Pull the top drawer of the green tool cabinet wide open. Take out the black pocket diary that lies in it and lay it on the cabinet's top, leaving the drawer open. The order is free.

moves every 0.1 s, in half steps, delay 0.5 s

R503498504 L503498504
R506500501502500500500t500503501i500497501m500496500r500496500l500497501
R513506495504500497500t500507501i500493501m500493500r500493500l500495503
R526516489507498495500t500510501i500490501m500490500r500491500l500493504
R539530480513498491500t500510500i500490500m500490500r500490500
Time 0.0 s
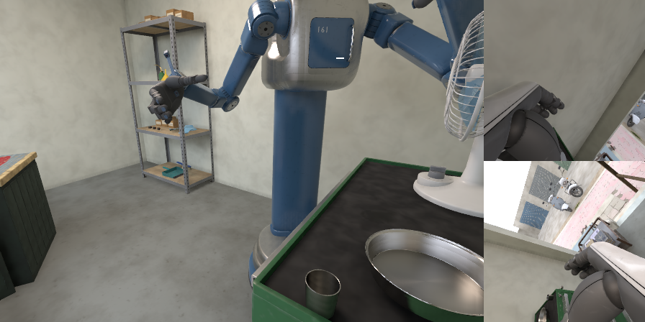C518 R454502445569494428436541435136t521485675i530648677m506649678r482650673l460647646e476521609 L584465350433553448443508582136t521515675i530352677m506351678r482350673l460353646e683498464

R555544471520498486500t500510500i500491500m500490500r500490500l501494503
R570554462525498483500t500510500i500491500m500490500r500490500l501494503
R581562458529496480500t500510500i500490500m500489500r500490500l500492503
R585566455531496480500t500510500i500490500m500489500r500489500l500492503
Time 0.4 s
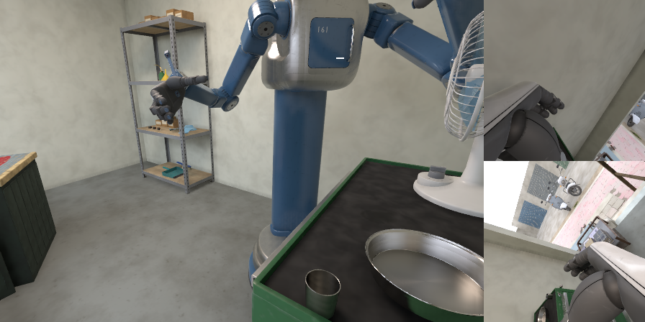C518 R455504445569494428436542436131t521490677i530642678m506643678r482644673l460643648e476521609 L584465350433553448443508582136t521515675i530352677m506351678r482350673l460353646e683498464

R585568455533496479500t500511500i500490500m500489500r500489500l500493502
R585566453533496481500t500511500i500490500m500490500r500489500l500492501
R585566453533494481500t500510500i500489500m500490500r500490500l500491501
R585566453533494481500t500503500i500496500m500495500r500495500l500491500
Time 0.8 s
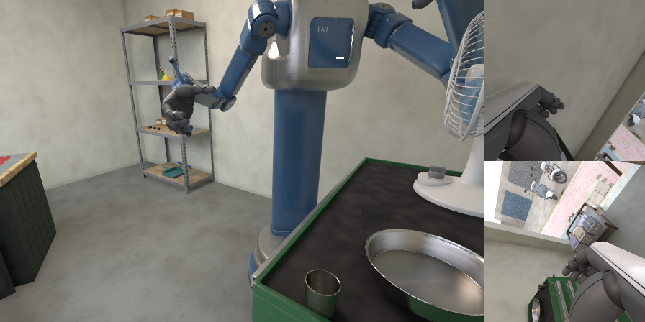C518 R467513438570497429443558442105t521504677i530629678m506630678r482630673l461634652e472521607 L584465350433553448443508582136t521515675i530352677m506351678r482350673l460353646e683498464

R585568455533494481500t500502500i500497500m500496500r500497500l500495500e500542414
R585568455531496482500t500498500m500499500l500496500e505542411
R585568453531496480500t500509499i500494499m500497499e507540409
R585568453533494479500t500501500i500499500m500499500e506536405
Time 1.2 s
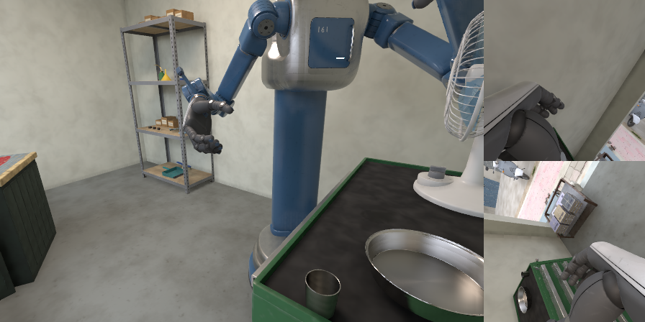C518 R484528428572501430454577455077t521517677i530615678m506616678r482616673l461623655e470527596 L584465350433553448443508582136t521515675i530352677m506351678r482350673l460353646e683498464

R585566453533494479500t500503500i500499500m500499500l500499500e512534402
R585568453531494482500t500498500i500502500m500501500e516532403
R583568455529494482500e523530408
R579568456528496484500e530528413
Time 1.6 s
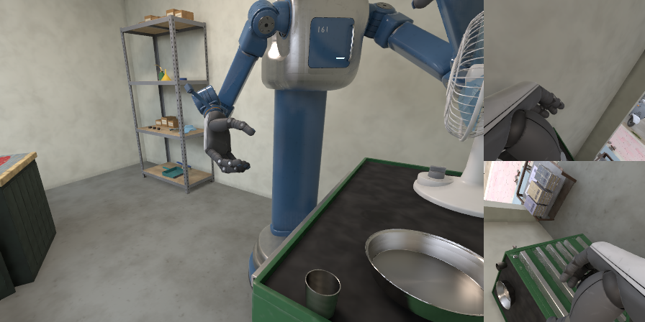C518 R501543418574505433468590472070t522520677i530611678m506611678r482612673l461615655e471535581 L584465350433553448443508582136t521515675i530352677m506351678r482350673l460353646e683498464

R570560462522496488500e532524424
R559552468517498493500
R545536479509498496500
R530522486
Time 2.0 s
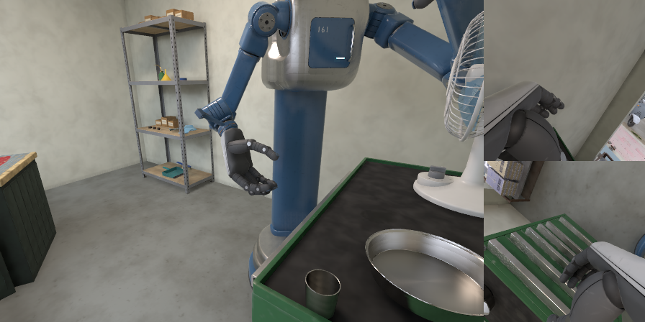C518 R518557408578508437483598491065t521523676i530609678m506610678r482611673l461614655e474543564 L584465350433553448443508582136t521515675i530352677m506351678r482350673l460353646e683498464

R515510495502500500500 L501496504
hold
hold
R502498502
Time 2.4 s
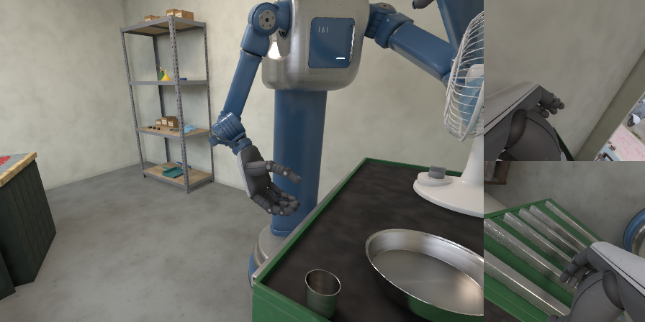C518 R531570400580509440492600505067t521522676i530610678m506610677r482611673l461614655e480547550 L584465350433553448443508582136t521515675i530352677m506351678r482350673l460353646e683498464

R502498502
hold
hold
R501496504
R501494506
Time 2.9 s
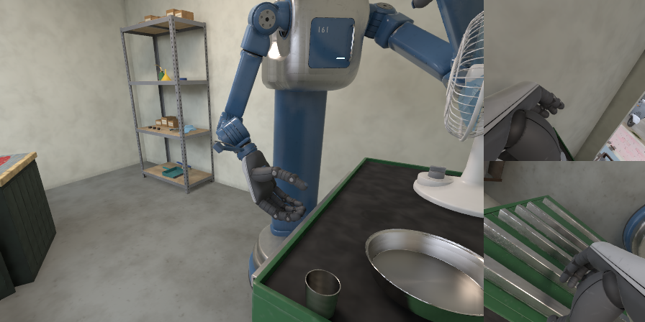C518 R534572399580510440493600506067t521522676i530610678m506610677r482611673l461614655e482548547 L584465350433553448443508582136t521515675i530352677m506351678r482350673l460353646e682498464

hold
hold
hold
R509498496t500502500i500498500m500499500r500498500l500498500
R518500490t500505500i500495500m500495500r500494500l500495500
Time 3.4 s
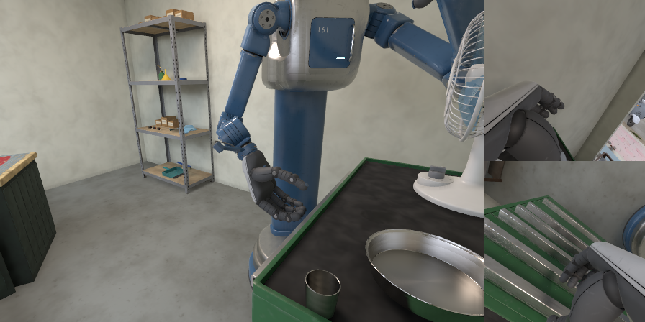C518 R534572399580510440492600506067t521522676i530610678m506610677r482611673l461614655e482548547 L584465350433553448443508582136t521515675i530352677m506351678r482350673l460353646e682498464

R531502482t500509500i500492500m500492500r500491500l500492500
R538504476500498502500t500509500i500495500m500491500r500495500l500495500
R542502474t500503500i500495500m500496500r500495500l500495500e527510460
R540502474t500502500i500496500m500497500l500496500
R537500479i500499500m500500501r500497500
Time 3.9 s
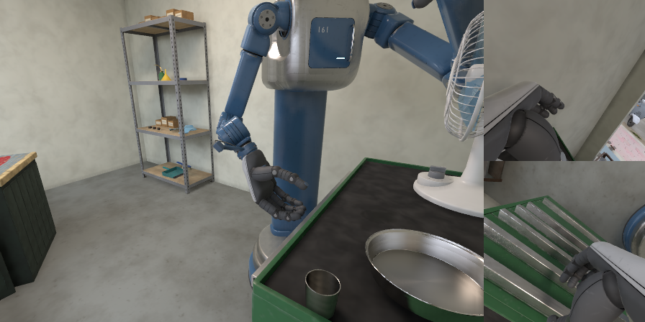C518 R534572399580510440492600506066t521523676i530610678m506610677r482611673l461613655e482548547 L584465350433553448443508582136t521515675i530352677m506351678r482350673l460353646e682498464

R529498482t501513498i500494499m500496500
R522498488t500501500i500499500m500499500
R515496491t500505499i500496499m500497499
Rt499495501i500502500m500501500
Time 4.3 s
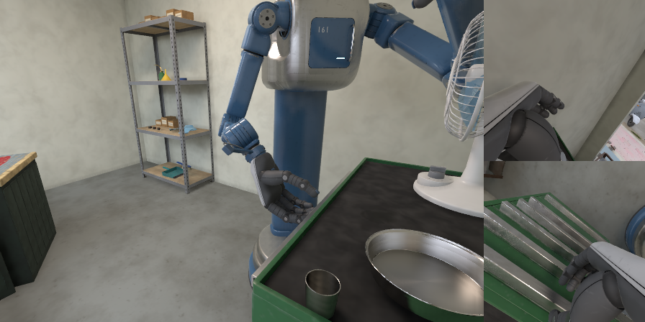C518 R541573394580510441492599506049t522532676i530602678m506601677r482603673l461606655e486550541 L584465350433553448443508582136t521515675i530352677m506351678r482350673l460353646e682498464

Rt500498501i500499500m500497500r500496500l500496500
Rt500499502i500498501m500496501r500495500l500495500
Rt500500501r500495500l500495500 L504498501
R508498498t500501501i500496500m500495500r500495500l500495500
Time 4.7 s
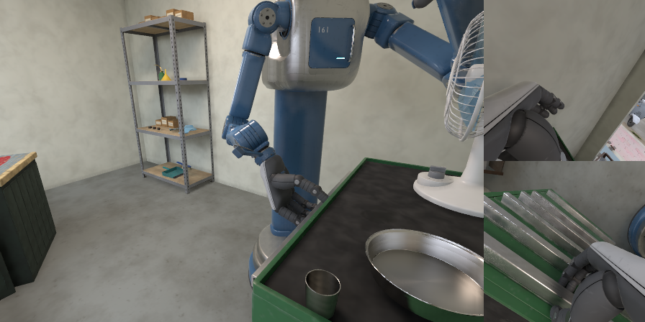C518 R547573390580510441492599506037t522539675i530597677m506598678r482600673l461603655e490551537 L584465350433553448443508582136t521515675i530352677m506351678r482350673l460353646e682498464

Rt500502501i500495500m500494500r500495500l500495500
Ri500495500m500494500r500495500l501494500
Rt500504500i500496500m500494500r500495500l501494500
Rt500505500i500495500m500494500r500495500l500494500
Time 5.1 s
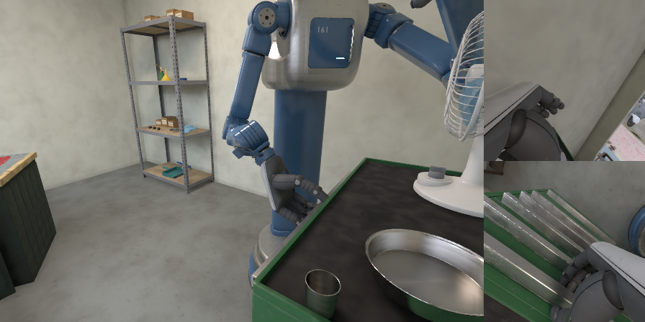C518 R547573390580510441492600506035t521539676i530596678m506596678r482597673l461599655e490551536 L583465350433553448443508582136t521515675i530352677m506351678r482350673l460353646e682498464

Rt500506500i500495500m500494500r500495500l500495500 L505498503
Rt501506500i500495500m500494500r500495500
Rt500507499i500495500m500494499r500500499l500501500
R512498498t501508499i500495500m500494499r500501500l500501500
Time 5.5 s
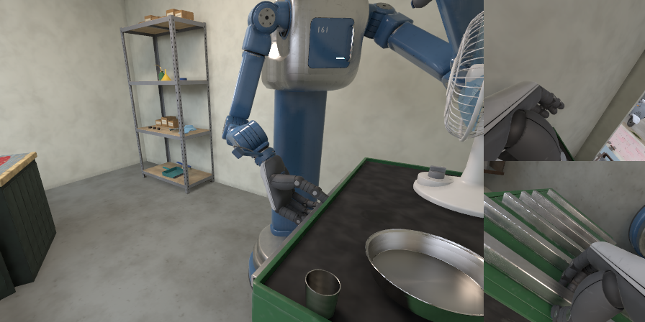C518 R547573390580509441492600505028t521541677i530591678m506589678r483590673l461593655e490551537 L583465350433553448443508582136t521515675i530352677m506351678r482350673l460353646e682498464

Rt500508500i500499500m500495500r500501500
Rt501503499i500498499m500501500l500499500
Rt502516495i500491497m500498498r500498499l500498499
Rt503529489i499483494m500494496r500496498l500497499
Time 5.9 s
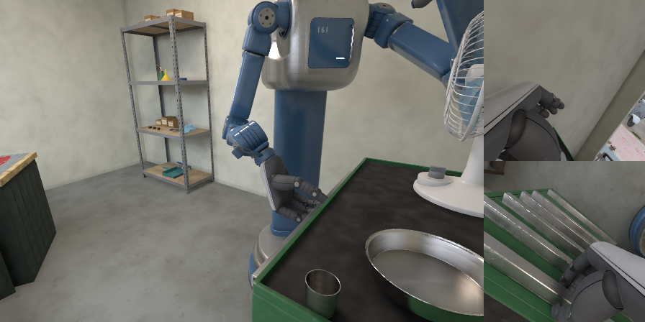C518 R547573390580509441492600505019t521543677i530584678m506581678r482585673l461587655e490551537 L584465350433553448443508582136t521515675i530352677m506351678r482350673l460353646e683498464

Rt504538484i499479492m500491495r500495498
Rt504536485
R506500501m501493497
R503500504i498480492l501496499
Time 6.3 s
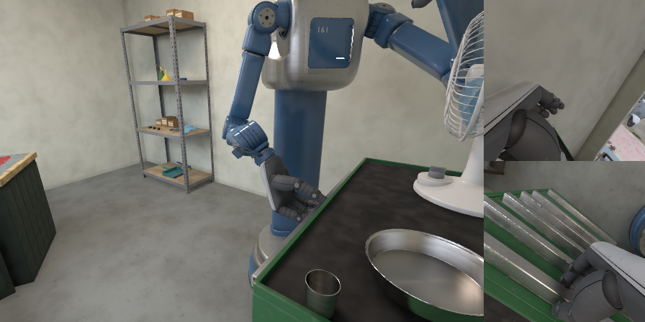C518 R547573390580509441492600505012t521546678i530583678m506577679r482586673l461588655e490551537 L583465350433553448443508582136t521515675i530352677m506351678r482350673l460353646e683498464

R490500512
R474500523
R451500542e475492531
R424500561e461486550
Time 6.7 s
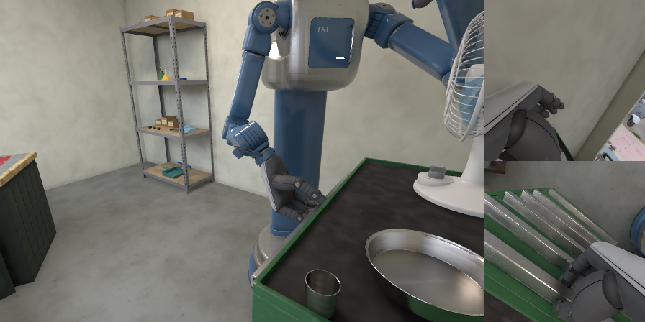C518 R547573390580508441493600504006t521550676i531581678m505575676r482584672l461588655e490551537 L584465350433553448443508582136t521515675i530352677m506351678r482350673l460353646e683498464

R403500576t504536485l500499500e449480565
R397500579e443476566
R400500574e447474563
R409500569e451472561 L508500498
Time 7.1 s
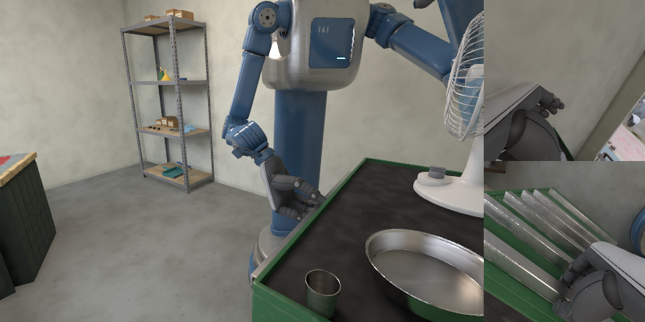C518 R546573390581508441493600504006t522550676i531581678m506575676r482584672l461588655e489551538 L584465349433553448443508582136t521515675i530352677m506351678r482350673l460353646e683498464

R411500568e455470560
R409500569e459468559
R406500571e461466561
R404500572e462466558
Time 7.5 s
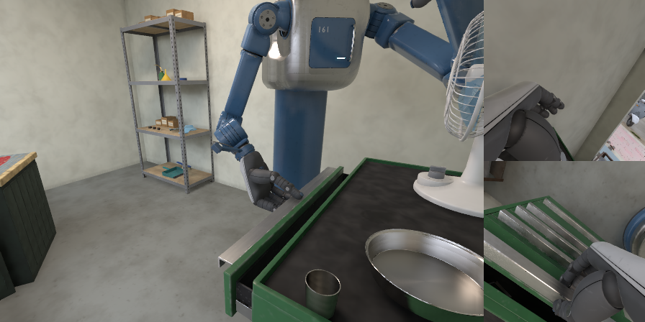C518 R530573403580509441492600504006t522550676i530581678m506574676r482584672l461589655e480547551 L583464350433553448443508582136t521515675i530352677m506351678r482350673l460353646e682498464

R402500572e464466556
R402500572e468464553
R406500571e471464550
R407500569e474464546 L504498501
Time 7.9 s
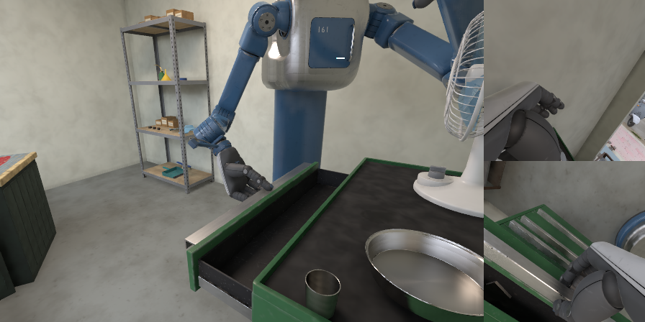C518 R513573416581509441493600505006t522550676i530581678m506574676r482584672l461589655e472541564 L584465350433553448443508582136t521515675i530352677m506351678r482350673l460353646e683498464

R415500563
R425498555
R444498539
R464498525
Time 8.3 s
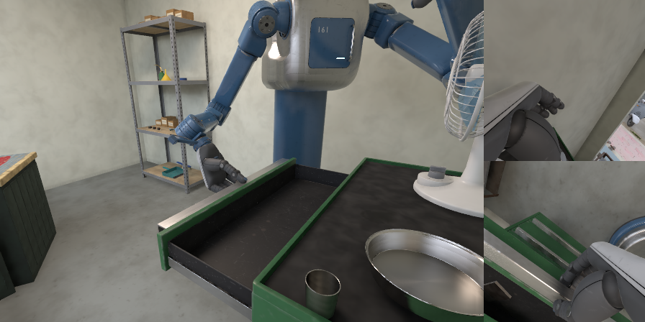C518 R494573429581509441493600505006t521550676i530581678m506574676r482584672l461589655e466535577 L583465350433553448443508582136t521515675i530352677m506351678r482350673l460353646e682498464

R480498514t502518494i499490496m500497498r500498500l500499500
Rt501500500i500499500m500499500r500499500l501500500
R494498503t500499500i500501500m500501500r500501500l500501500
hold
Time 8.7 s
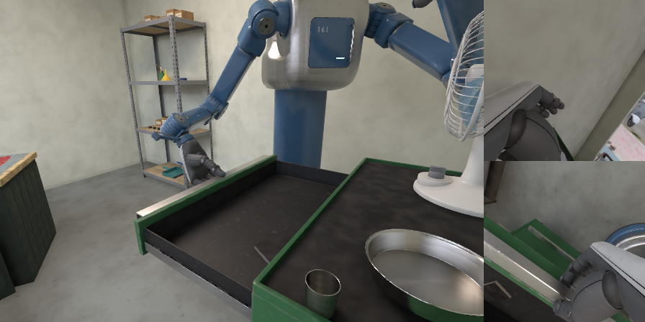C518 R478573442581508441493600505006t521550676i530581678m506574676r482584672l461589655e462528586 L584465350433553448443508582136t521515675i530352677m506351678r482350673l460353646e683498464

Rt500501500i500500499m500501500r500501500l500501500
Rt501500500i500501500m500501500r500502500l500502500
Rt501497499i500504500m500505499r500505500l500505500
Rt501492499i500509500m500515500r500509500l500508500
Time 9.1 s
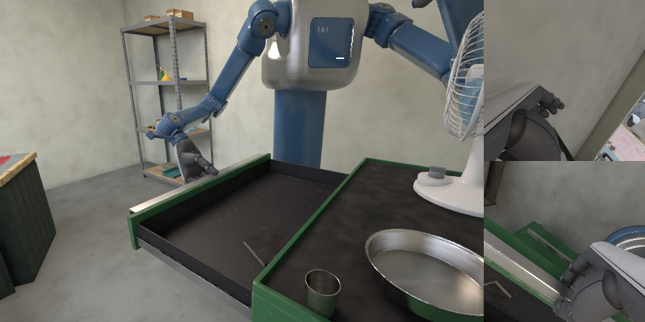C518 R473573445581509442493600505008t521549676i530582678m506575677r482584673l461589655e461526588 L584465350433553448443508582136t521515675i530352677m506351678r482350673l460353646e683498464

Rt501489500i500511500m500518500r500511500l500510500
Rt500489501i499511500m500517501r500511500l500510500
Rt500490501i499510500m500511501r500510500l500510500
Rt500493500i500508500m500507500r500508500l500508500
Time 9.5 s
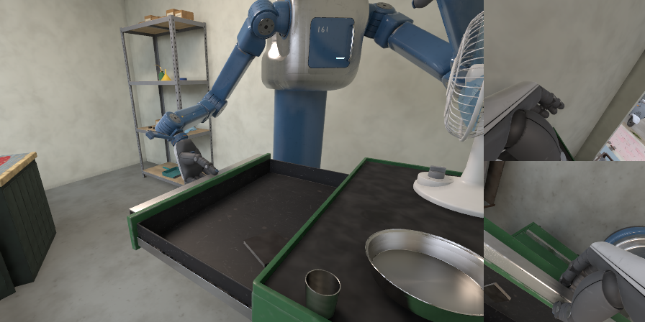C518 R473573445580510441492600506012t521547676i530583678m506577677r482586673l461591655e461526588 L584465350433553448443508582136t521515675i530352677m506351678r482350673l460353646e683498464

Rm500504500r501504500l500504500
Rt500499500r501500500l499500500
R499498504r500498500l500498500
R493496507l500497500
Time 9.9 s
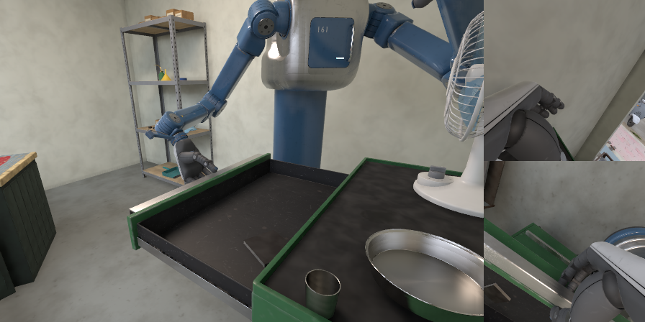C518 R472573445580510441492599506039t522536676i530595678m506596677r482598673l461603655e461526588 L584465350433553448443508582136t521515675i530352677m506351678r482350673l460353646e683498464

R486494513
R479490518
R474480523t500496500i500504500m500504500r500504500l500504500
R471466528t500493500i500508500m500508500r500508500l500508500
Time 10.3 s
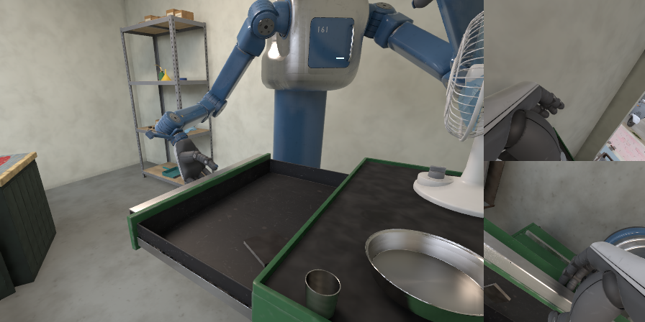C518 R473573445580510441492599506053t521529676i530603678m506603678r483605673l461610655e460526588 L584465350433553448443508582136t521515675i530352677m506351678r482350673l460353646e683498464

R468448527502502498500t500490500i500510500m500510500r500511500l500509500e489484514
R468434523502506491500t500489500i500510500m500510500r500511500l501507500
R468424512507510482500t500489500i500510500m500510500r500510500l500511500
R468420504511516473500t500489500i500510500m500511500r500510500l500512499
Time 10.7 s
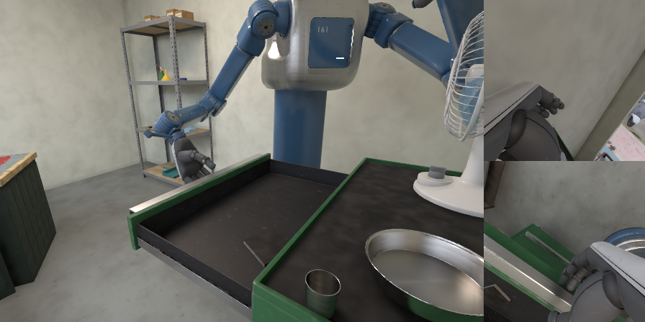C518 R470572447580510441492599506053t521529676i530603678m506603678r482604673l461607655e460525590 L584465350433553448443508582136t521515675i530352677m506351678r482350673l460353646e683498464

R469424496517522464500t500489500i500511500m500511500r500510500l500510498
R468432492522530455500t500489500i500511500m500511500r500511500l500508497
R465438488525534448500t500489500i500511500m500510500r500511500l499508497
R463442487526536444500t500489500i500510500m500510500r500511500l499509496
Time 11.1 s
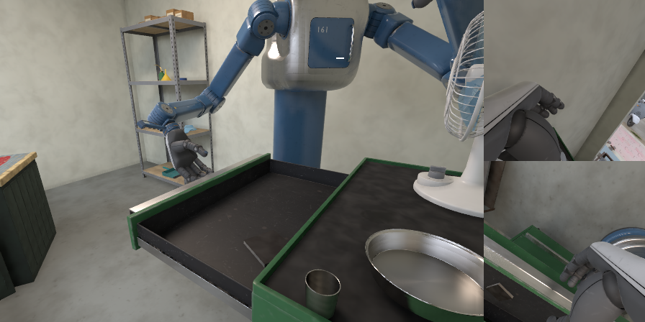C518 R463563451579510440494599508074t521519676i530614678m506615678r482616673l461617655e458521593 L584465350433553448443508582136t521515675i530352677m506351678r482350673l460353646e683498464

R463444487528536444500t500491500i500509500m500509500r500509500l500507497
R462444485527538442500l500504498
R464442485527538442500
R464442485527538442500
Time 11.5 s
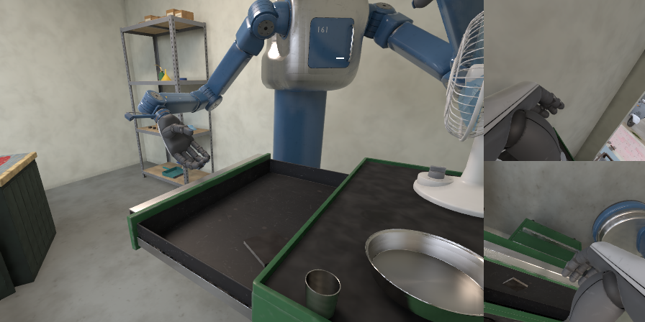C518 R456548450570501429518597519103t521505677i530629678m506629678r482629673l461631653e454518593 L584465350433553448443508582136t521515675i530352677m506351678r482350673l460353646e683498464

R464442483527538442500
R466442480527538442500
R473446477527538442500
R482454471525536440500
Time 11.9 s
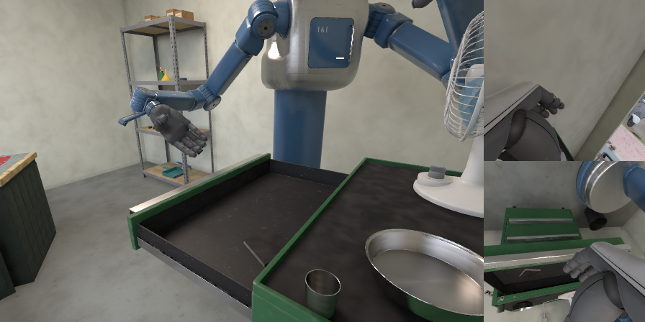C518 R447537447548495412558577527127t521492677i530641678m506641678r482642673l461640650e453518592 L584465350433553448443508582136t521515675i530352677m506351678r482350673l460353646e683498464

R496464460521534439500e512518488
R510474449516532436500e519528480
R529488439512532435500e526538475
R544498430509530433500e535546469
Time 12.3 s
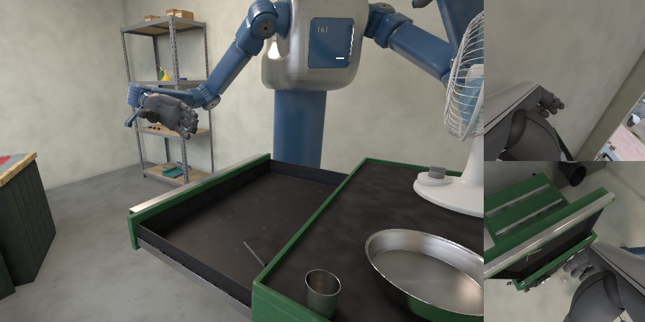C518 R438526442521500402589541520128t521492677i530642678m506641678r482642673l461640650e452517593 L584465350433553448443508582136t521515675i530352677m506351678r482350673l460353646e683498464

R553508425507530431500
R558510420505528430500
R561512417505528430500
R561512417505528432500
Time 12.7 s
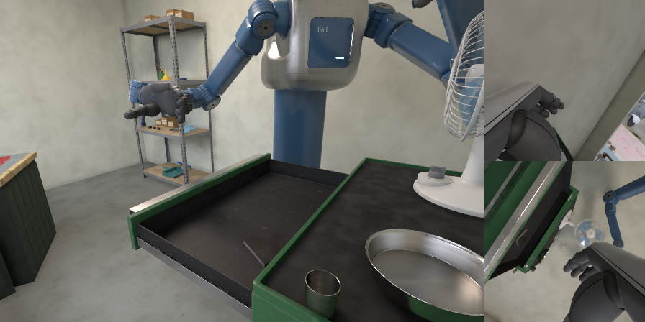C518 R435520434501513401600498500128t521492677i530642678m506641678r482642673l461640650e453518591 L584465350433553448443508582136t521515675i530352677m506351678r482350673l460353646e683498464

R562510419503528432500
R560512419503528432500
R562514421505530432500
R563514425507530431500
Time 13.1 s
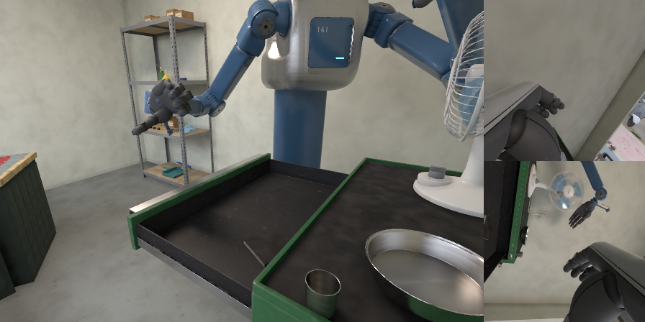C518 R443521418489524404586454479128t521492677i530642678m506641678r482642673l461640650e460527586 L584465350433553448443508582136t521515675i530352677m506351678r482350673l460353646e683498464

R565518434509528431500
R567526446511528433500
R570534462514530434500
R575544475518530435500e553538447
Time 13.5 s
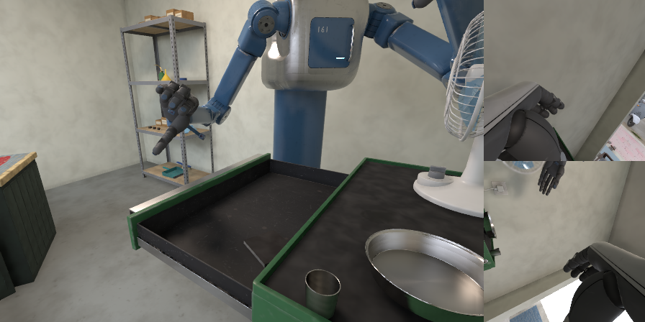C518 R454525401484535408549422462128t521492677i530642678m506641678r482642673l461640650e467535577 L584465350433553448443508582136t521515675i530352677m506351678r482350673l460353646e683498464

R577552487520528435500e564538453
R579556497522526437500
R578560503524526436500
R578562503526526436500e578530452
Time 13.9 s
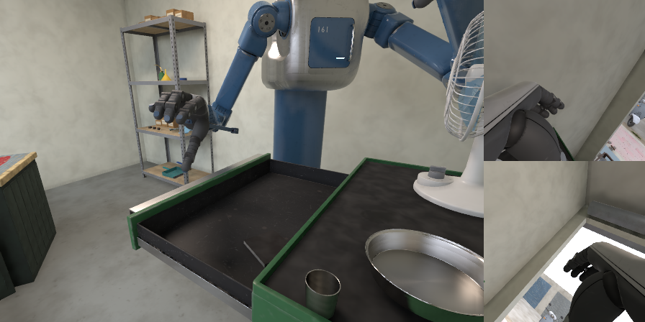C518 R466530388487549414499413451128t521492677i530642678m506641678r482642673l461640650e469540566 L584465350433553448443508582136t521515675i530352677m506351678r482350673l460353646e683498464

R578560503527524438500e535514448
R570558503525524440500e510506447
R560552505523520449500e497502452
R550544505518516458500e508506460
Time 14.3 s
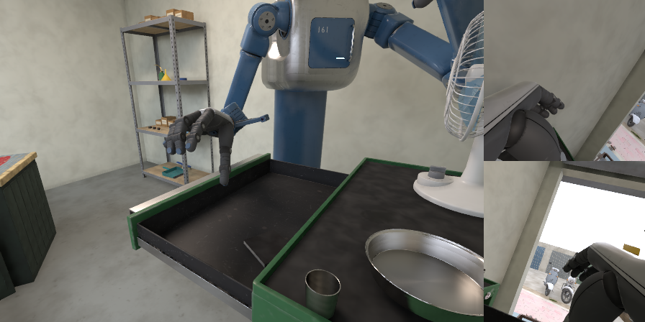C518 R481541384497564423452432445128t521492677i530642678m506641678r482642673l461640650e483547557 L584465350433553448443508582136t521515675i530352677m506351678r482350673l460353646e683498464

R538532505514512469500e512506467
R527520503510508478500e507504474
R515508503506504489500e496498480
R507502503503502495500e493498485
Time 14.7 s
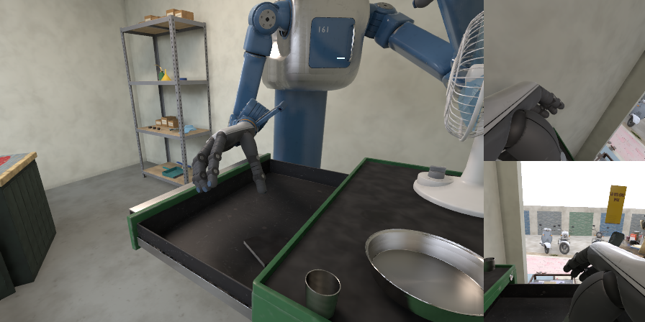C518 R495553385513573433422465447128t521492677i530642678m506641678r482642673l461640650e494551550 L584465350433553448443508582136t521515675i530352677m506351678r482350673l460353646e682497464

Re496500489
hold
hold
hold
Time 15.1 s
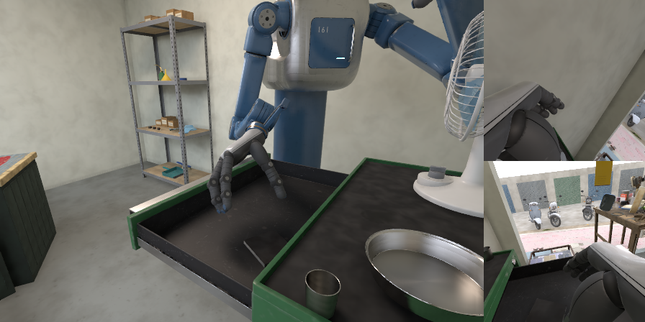C518 R506563386528574439411497455128t521492677i530642678m506641678r482642673l461640650e496553545 L584465350433553448443508582136t521515675i530352677m506351678r482350673l460353646e682498464

Rt500499500i498501500m500491500r500498500
Rt500497500i496503500m500461490r500473498l501491504
Rt500494499i493505499m501431460r502431476l504454503
Rt500494499i493504498m503438440r503423440l510420474
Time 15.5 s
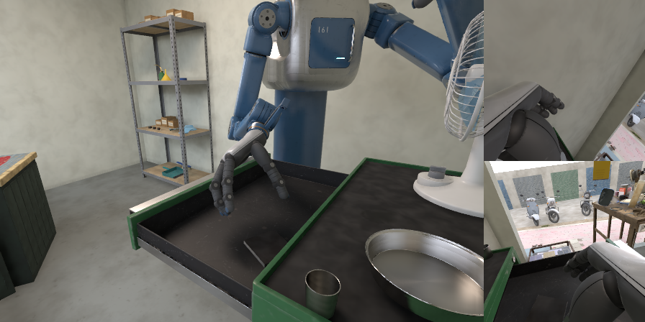C518 R506563386529574440410500456128t521492677i530642678m506641678r482642673l461640650e496552544 L584465350433553448443508582136t521515675i530352677m506351678r482350673l460353646e682498464

Ri497503499m500468450r503454432l508433437
Ri497504498m501491470r502486456l505470439
Rm501498488
Rm501499494r500500497l500502489
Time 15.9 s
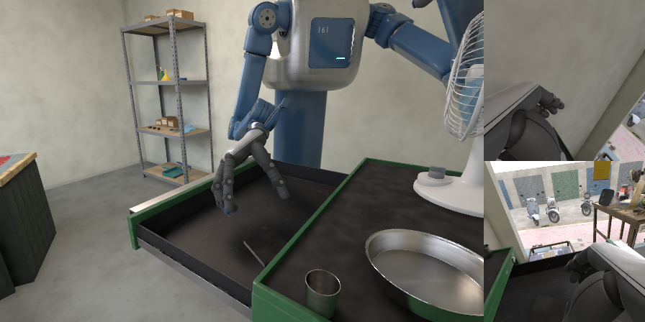C518 R506563386529575440410500456117t521489676i527645678m506610671r482621672l461632653e495552544 L584465350433553448443508582136t521515675i530352677m506351678r482350673l460353646e682498464

Rr500500497
Rr500500497l500501497
Rr500500497
Rr500500497
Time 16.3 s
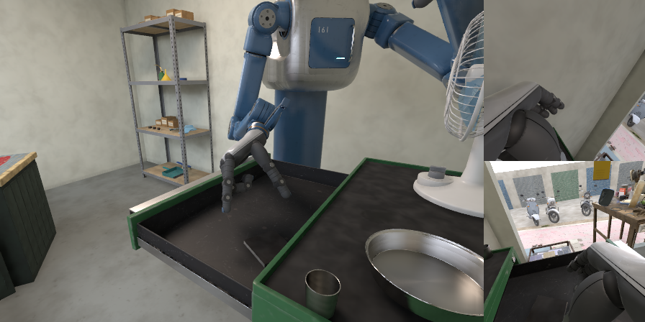C518 R506563386529575440410500456099t521485675i522647676m508562609r486557600l470553592e495552544 L584465350433553448443508582136t521515675i530352677m506351678r482350673l460353646e682498464

Rr500501498
hold
hold
hold
hold
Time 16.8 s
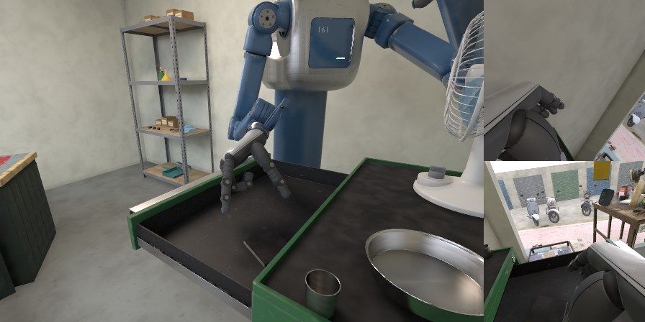C518 R506563386529575440410500456099t521485675i521648676m509562606r486556596l470555585e495552544 L584465350433553448443508582136t521515675i530352677m506351678r482350673l460353646e682498464

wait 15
R505506495t500507501i500491502
R509516486500498500500t500510501i500488502
R515534475t500509501e499500474
R518546466500498500500t500504501i500496501r500500499e494498469
R519552462t500502500i499500500e489496463
R521552463498498500500i500501500e493496463
R517550470e500500469
R514548479500498500500
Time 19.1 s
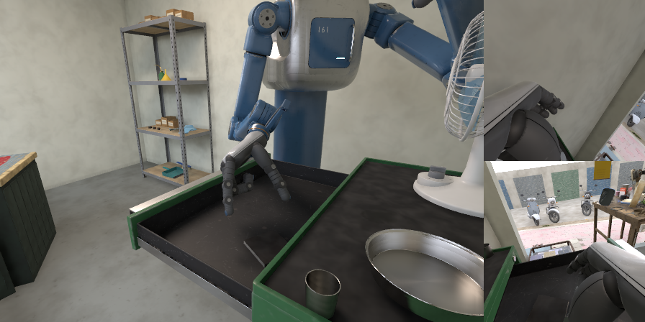C518 R507565385529575440410500456088t521491676i521640678m509562606r486557594l470555585e496553543 L584465350433553448443508582136t521515675i530352677m506351678r482350673l460353646e682498464

R510540488
R506536497t500503500i500499500
R502524502t500501500
R500514502t500508501i500493501m500500498r500500499l501501499
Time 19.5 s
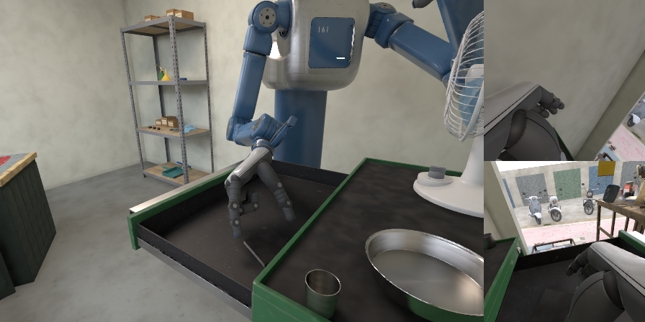C518 R511575377530574440411500454081t521496677i521637678m509562606r486557594l470555585e494552537 L584465350433553448443508582136t521515675i530352677m506351678r482350673l460353646e682498464

Rt499519502i500483502m500500496r500500496l501501496
Rt499530501i501472502m500499495r500500496
Rt498528500i500472501m500500495r500500496l501501496
Rt497516499i499483499m500500495r500500496l501501496
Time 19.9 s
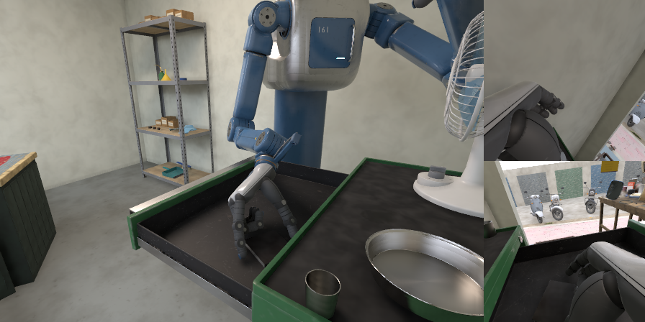C518 R512585373531575441411500454081t521497676i521637678m509562606r486557594l470555585e496552534 L584465350433553448443508582136t521515675i530352677m506351678r482350673l460353646e682498464

Rt496506499i499491499m500500496r500500496
R503508506t496508499i499490499m500500496r500501496l500501497
R503498506t497514498i500483498m500500496r500501496l500501497
R503492506t497517498i500479498m500500496r500501496l500501497
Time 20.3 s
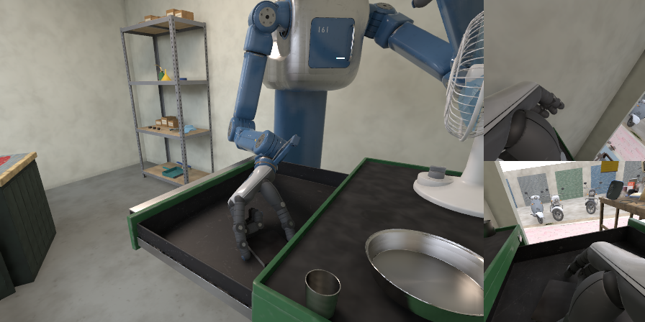C518 R512585373531574440411499454060t526511678i523625680m509561602r486557590l470556582e496552534 L584465350433553448443508582136t521515675i530352677m506351678r482350673l460353646e682498464

Rt498518498i500479498m500500496r499501496l500501497
Rt498524496i500474496m500501497
Rt499522494i500477495m500502498r499502498l500501498
Rt500523494i501476495
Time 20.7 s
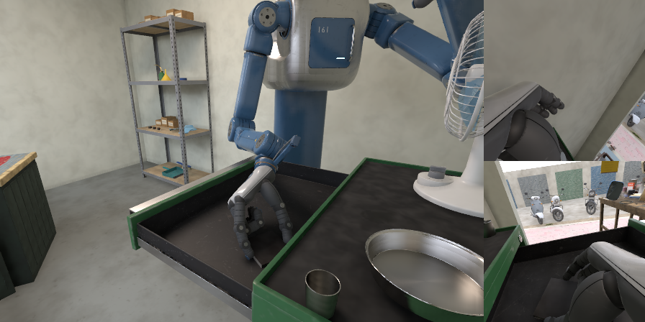C518 R512585373531574440411499454052t526518678i523620680m509561596r486557585l470557577e496552535 L584465350433553448443508582136t521515675i530352677m506351678r482350673l460353646e682498464

Rm500501499r500502499
Rm500501499
R503502504
R503500504
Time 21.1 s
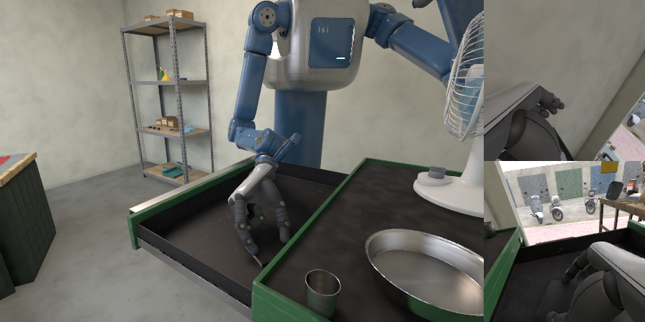C518 R512584373531574440411499454038t524526677i523609678m509562591r486558581l469559573e496552534 L584465350433553448443508582136t521515675i530352677m506351678r482350673l460353646e682498464

R503494504
R501480504
R501460504e489496488
R499434504e484494483
R499422504e486494478
R496426503e490496478
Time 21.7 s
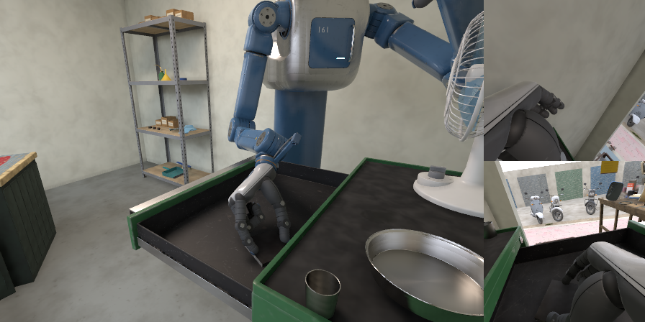C518 R512584373530574440411499454039t523526676i523609678m509564589r486560580l469559572e496552534 L584465350433553448443508582136t521515675i530352677m506351678r482350673l460353646e682498464

R498442502e492496479
R500466502e495498485
hold
R502496502
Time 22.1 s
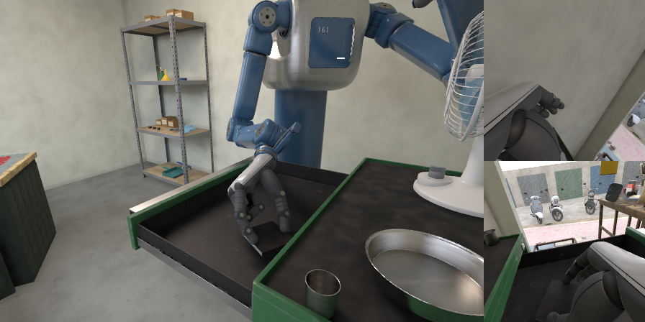C518 R512575374531574441411500454039t523526676i522609678m509564589r486560580l469559572e495552534 L584465350433553448443508582136t521515675i530352677m506351678r482350673l460353646e682498464

hold
hold
R501484504500498500500
R500466502500494500500
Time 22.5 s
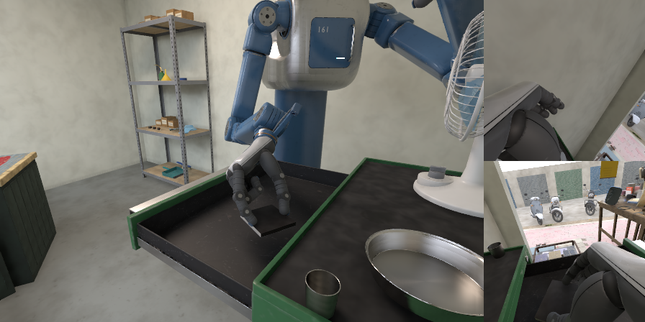C518 R512566374531575441411500454039t523526676i522609678m509564589r486561580l469559572e493551531 L584465350433553448443508582136t521515675i530352677m506351678r482350673l460353646e682498464

R500436500498488500500
R502414500498482500500e451482467
R520410498500480498500e451480459
R542424496500478498500
R576452491500476500500
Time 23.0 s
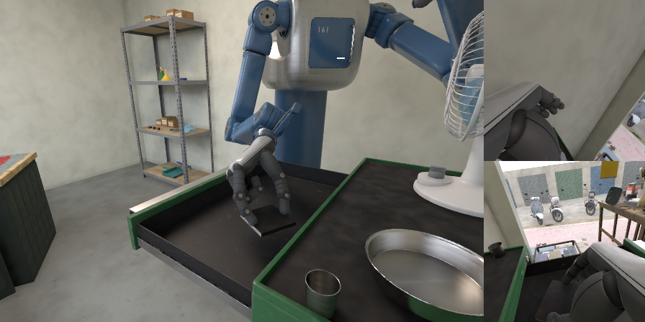C518 R512565374531575441412500453039t523526676i522609678m509564589r486561580l469559572e493551531 L584465350433553448443508582136t521515675i530352677m506351678r482350673l460353646e682498464

R600478491500474500500
R618492489500474500500e524500457
R620498489500476498500e526500456
R620500489500476498500e532500455
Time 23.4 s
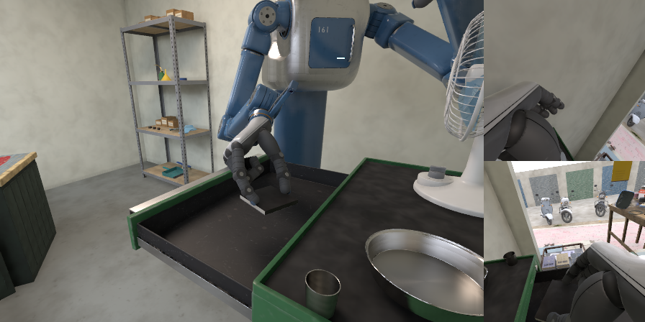C518 R513551374537574444417500445039t523526676i522609678m509564589r486561580l469559572e485549527 L584465350433553448443508582136t521515675i530352677m506351678r482350673l460353646e682498464

R620502489500476498500e536500456
R620500489498478498500e540498456
R618502489498480500500
R606510492500484500500
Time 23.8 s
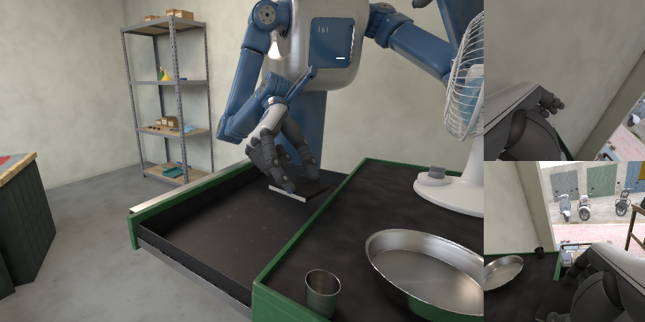C518 R531545372546574451427500431039t523526676i522609678m509564589r486561580l469559572e486548519 L584465350433553448443508582136t521515675i530352677m506351678r482350673l460353646e682498464

R591522495500488498500
R562532496
R539540501
R519536502
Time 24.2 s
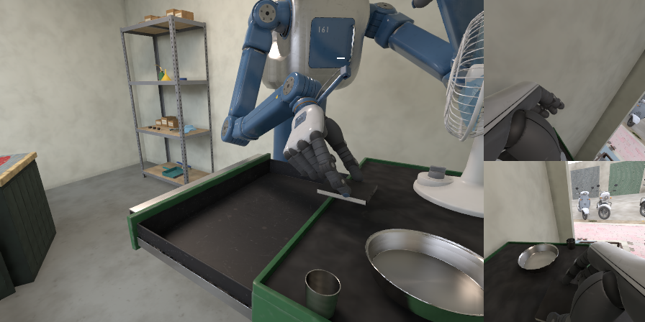C518 R556546370553574459439500421039t523526676i522609678m509564589r486561580l469559572e493548511 L584465350433553448443508582136t521515675i530352677m506351678r482350673l460353646e682498464

R509530504500500500500e502502502
R502518502
R498508500
R500502502
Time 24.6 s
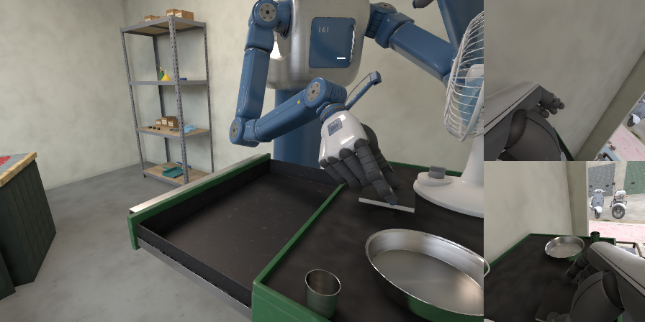C518 R574550368556574464446500416039t523526676i522609678m509564589r486561580l469559572e502548506 L584465350433553448443508582136t521515675i530352677m506351678r482350673l460353646e682498464

hold
hold
Rt500512498i501488498
Rt500499500i500499500
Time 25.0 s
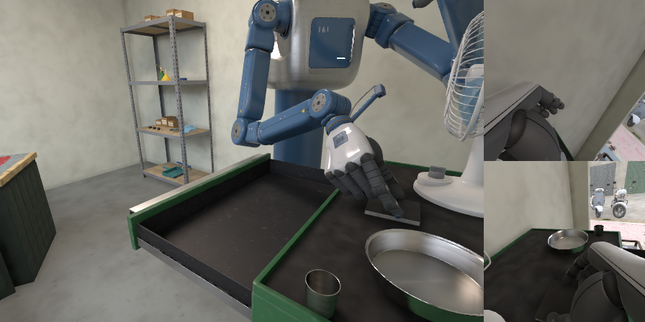C518 R577556368556574464446500416039t523526676i522609678m509564589r486561580l469559572e503549508 L584465350433553448443508582136t521515675i530352677m506351678r482350673l460353646e682498464

Ri500501500
Rt500499500
Rt500498500i500502500
Ri500502500
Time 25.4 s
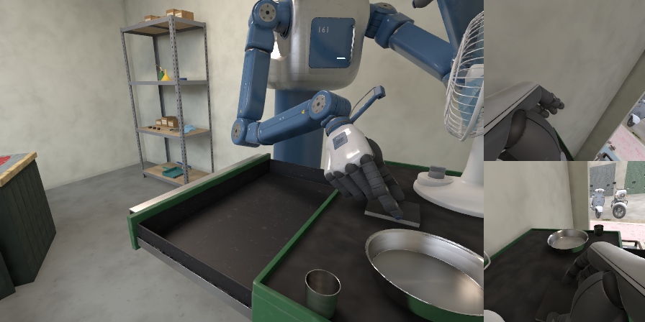C518 R576557368556574463446500416039t523526676i522609678m509564589r486561580l469559572e503549508 L584465350433553448443508582136t521515675i530352677m506351678r482350673l460353646e682498464

Rt499493500i499507500m500500501r500500501l500500501
Rt499489501i499511500m500499507r500496504l500499502
Rt498488501i498513500m500499508r500497509l501497507
Rt499494501i499510500m500500508r500499506l501498504
Ri500501500m500500508r500500504l501498507
Ri500497500m500499507r500500503l501499506
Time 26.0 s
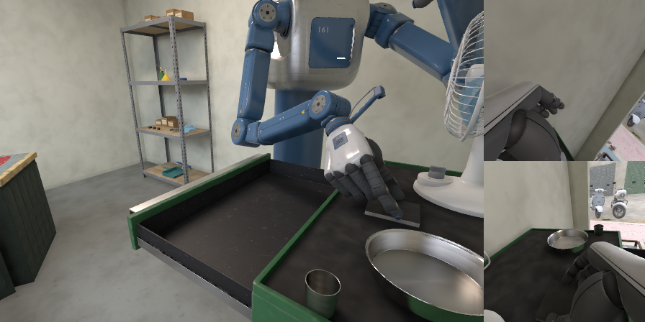C518 R577557368556574463446500416042t523524676i523610678m509564589r486561580l469559572e503549508 L584465350433553448443508582136t521515675i530352677m506351678r482350673l460353646e682498464

R500492502t500496500i500501500m500499505
R500486502t500492500i500506500r500500503
R500476502t500490500i500509500r500500503l500500501
R499464504r500500503
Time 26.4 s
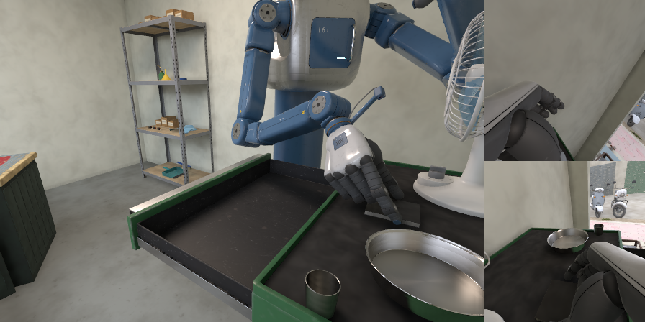C518 R577557368556574464446500416060t521512677i521624678m509563599r486558587l469557578e503549508 L584465350433553448443508582136t521515675i530352677m506351678r482350673l460353646e682498464

R497454515
R491448528
R485446548t500496500i500505500
R478444563t500493500i500508500e471500520
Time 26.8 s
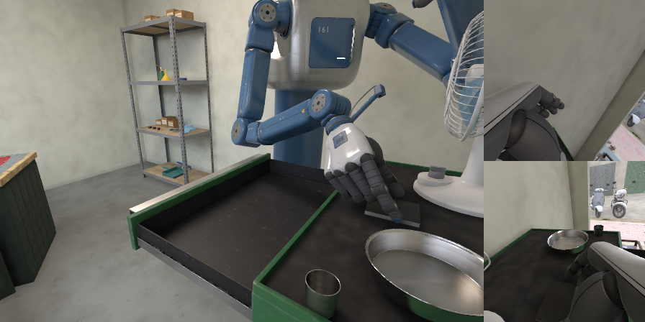C518 R576556368556574464446500416067t521506677i521627678m509562605r486557591l470556584e503549508 L584465350433553448443508582136t521515675i530352677m506351678r482350673l460353646e682498464

R474444576t500490500i500510500e465500527
R471444579t500490499i500509499e465500529
R473448579t500491498i500508498e471502530
R473450572e472500526
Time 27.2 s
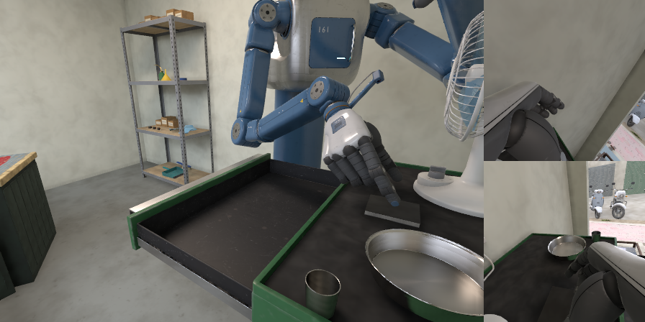C518 R575547371556574463446500416074t521501677i521631678m509562605r486557593l469556584e503549507 L584465350433553448443508582136t521515675i530352677m506351678r482350673l460353646e682498464

R479458559e477498517
R488470543
R495484525
hold
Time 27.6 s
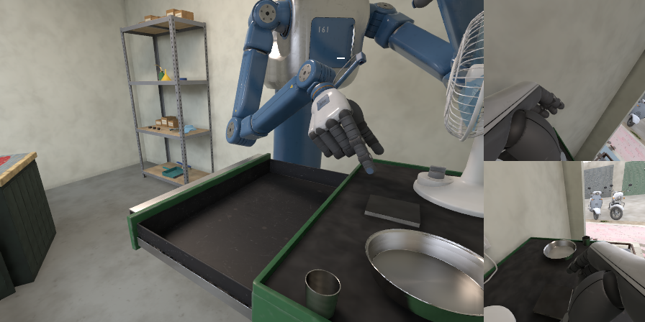C518 R570536386556574463445499416093t521489676i521645677m509562605r486557593l469556584e497549514 L584465350433553448443508582136t521515675i530352677m506351678r482350673l460353646e682498464

hold
R500498502
hold
hold
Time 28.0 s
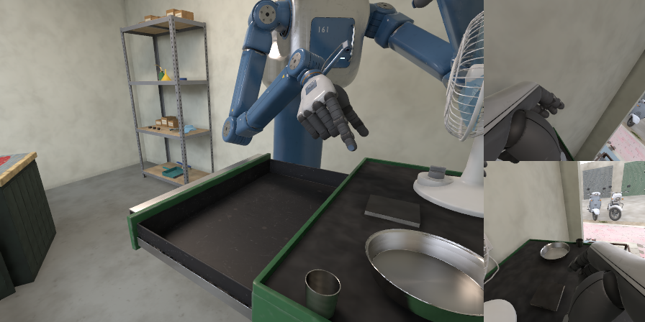C518 R566528396556574463446500416099t521485675i521648676m509562605r486557593l469556584e493550519 L584465350433553448443508582136t521515675i530352677m506351678r482350673l460353646e682498464

hold
hold
hold
hold
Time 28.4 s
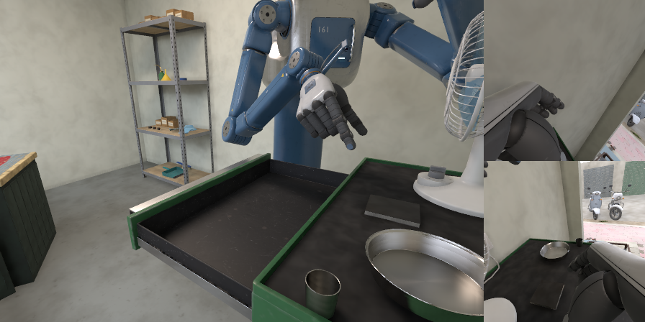C518 R565528397556574464446500416099t521485675i521648676m509562605r486557593l469556584e492549520 L584465350433553448443508582136t521515675i530352677m506351678r482350673l460353646e682498464

hold
hold
hold
hold
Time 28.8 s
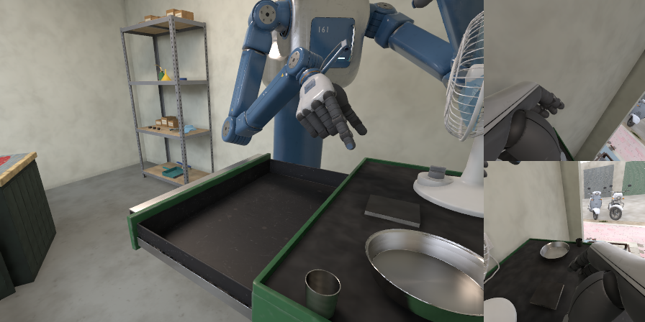C518 R565528397556574464446500416099t521485675i521648676m509562605r486557593l469556584e492549520 L584465350433553448443508582136t521515675i530352677m506351678r482350673l460353646e682498464

hold
hold
hold
hold
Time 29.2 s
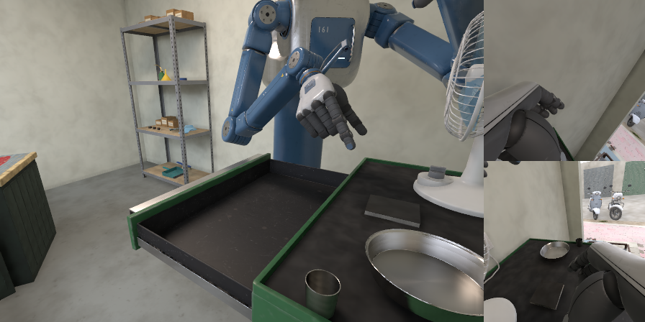C518 R565528397556574464446500416099t521485675i521648676m509562605r486557593l469556584e492549520 L584465350433553448443508582136t521515675i530352677m506351678r482350673l460353646e682498464

done
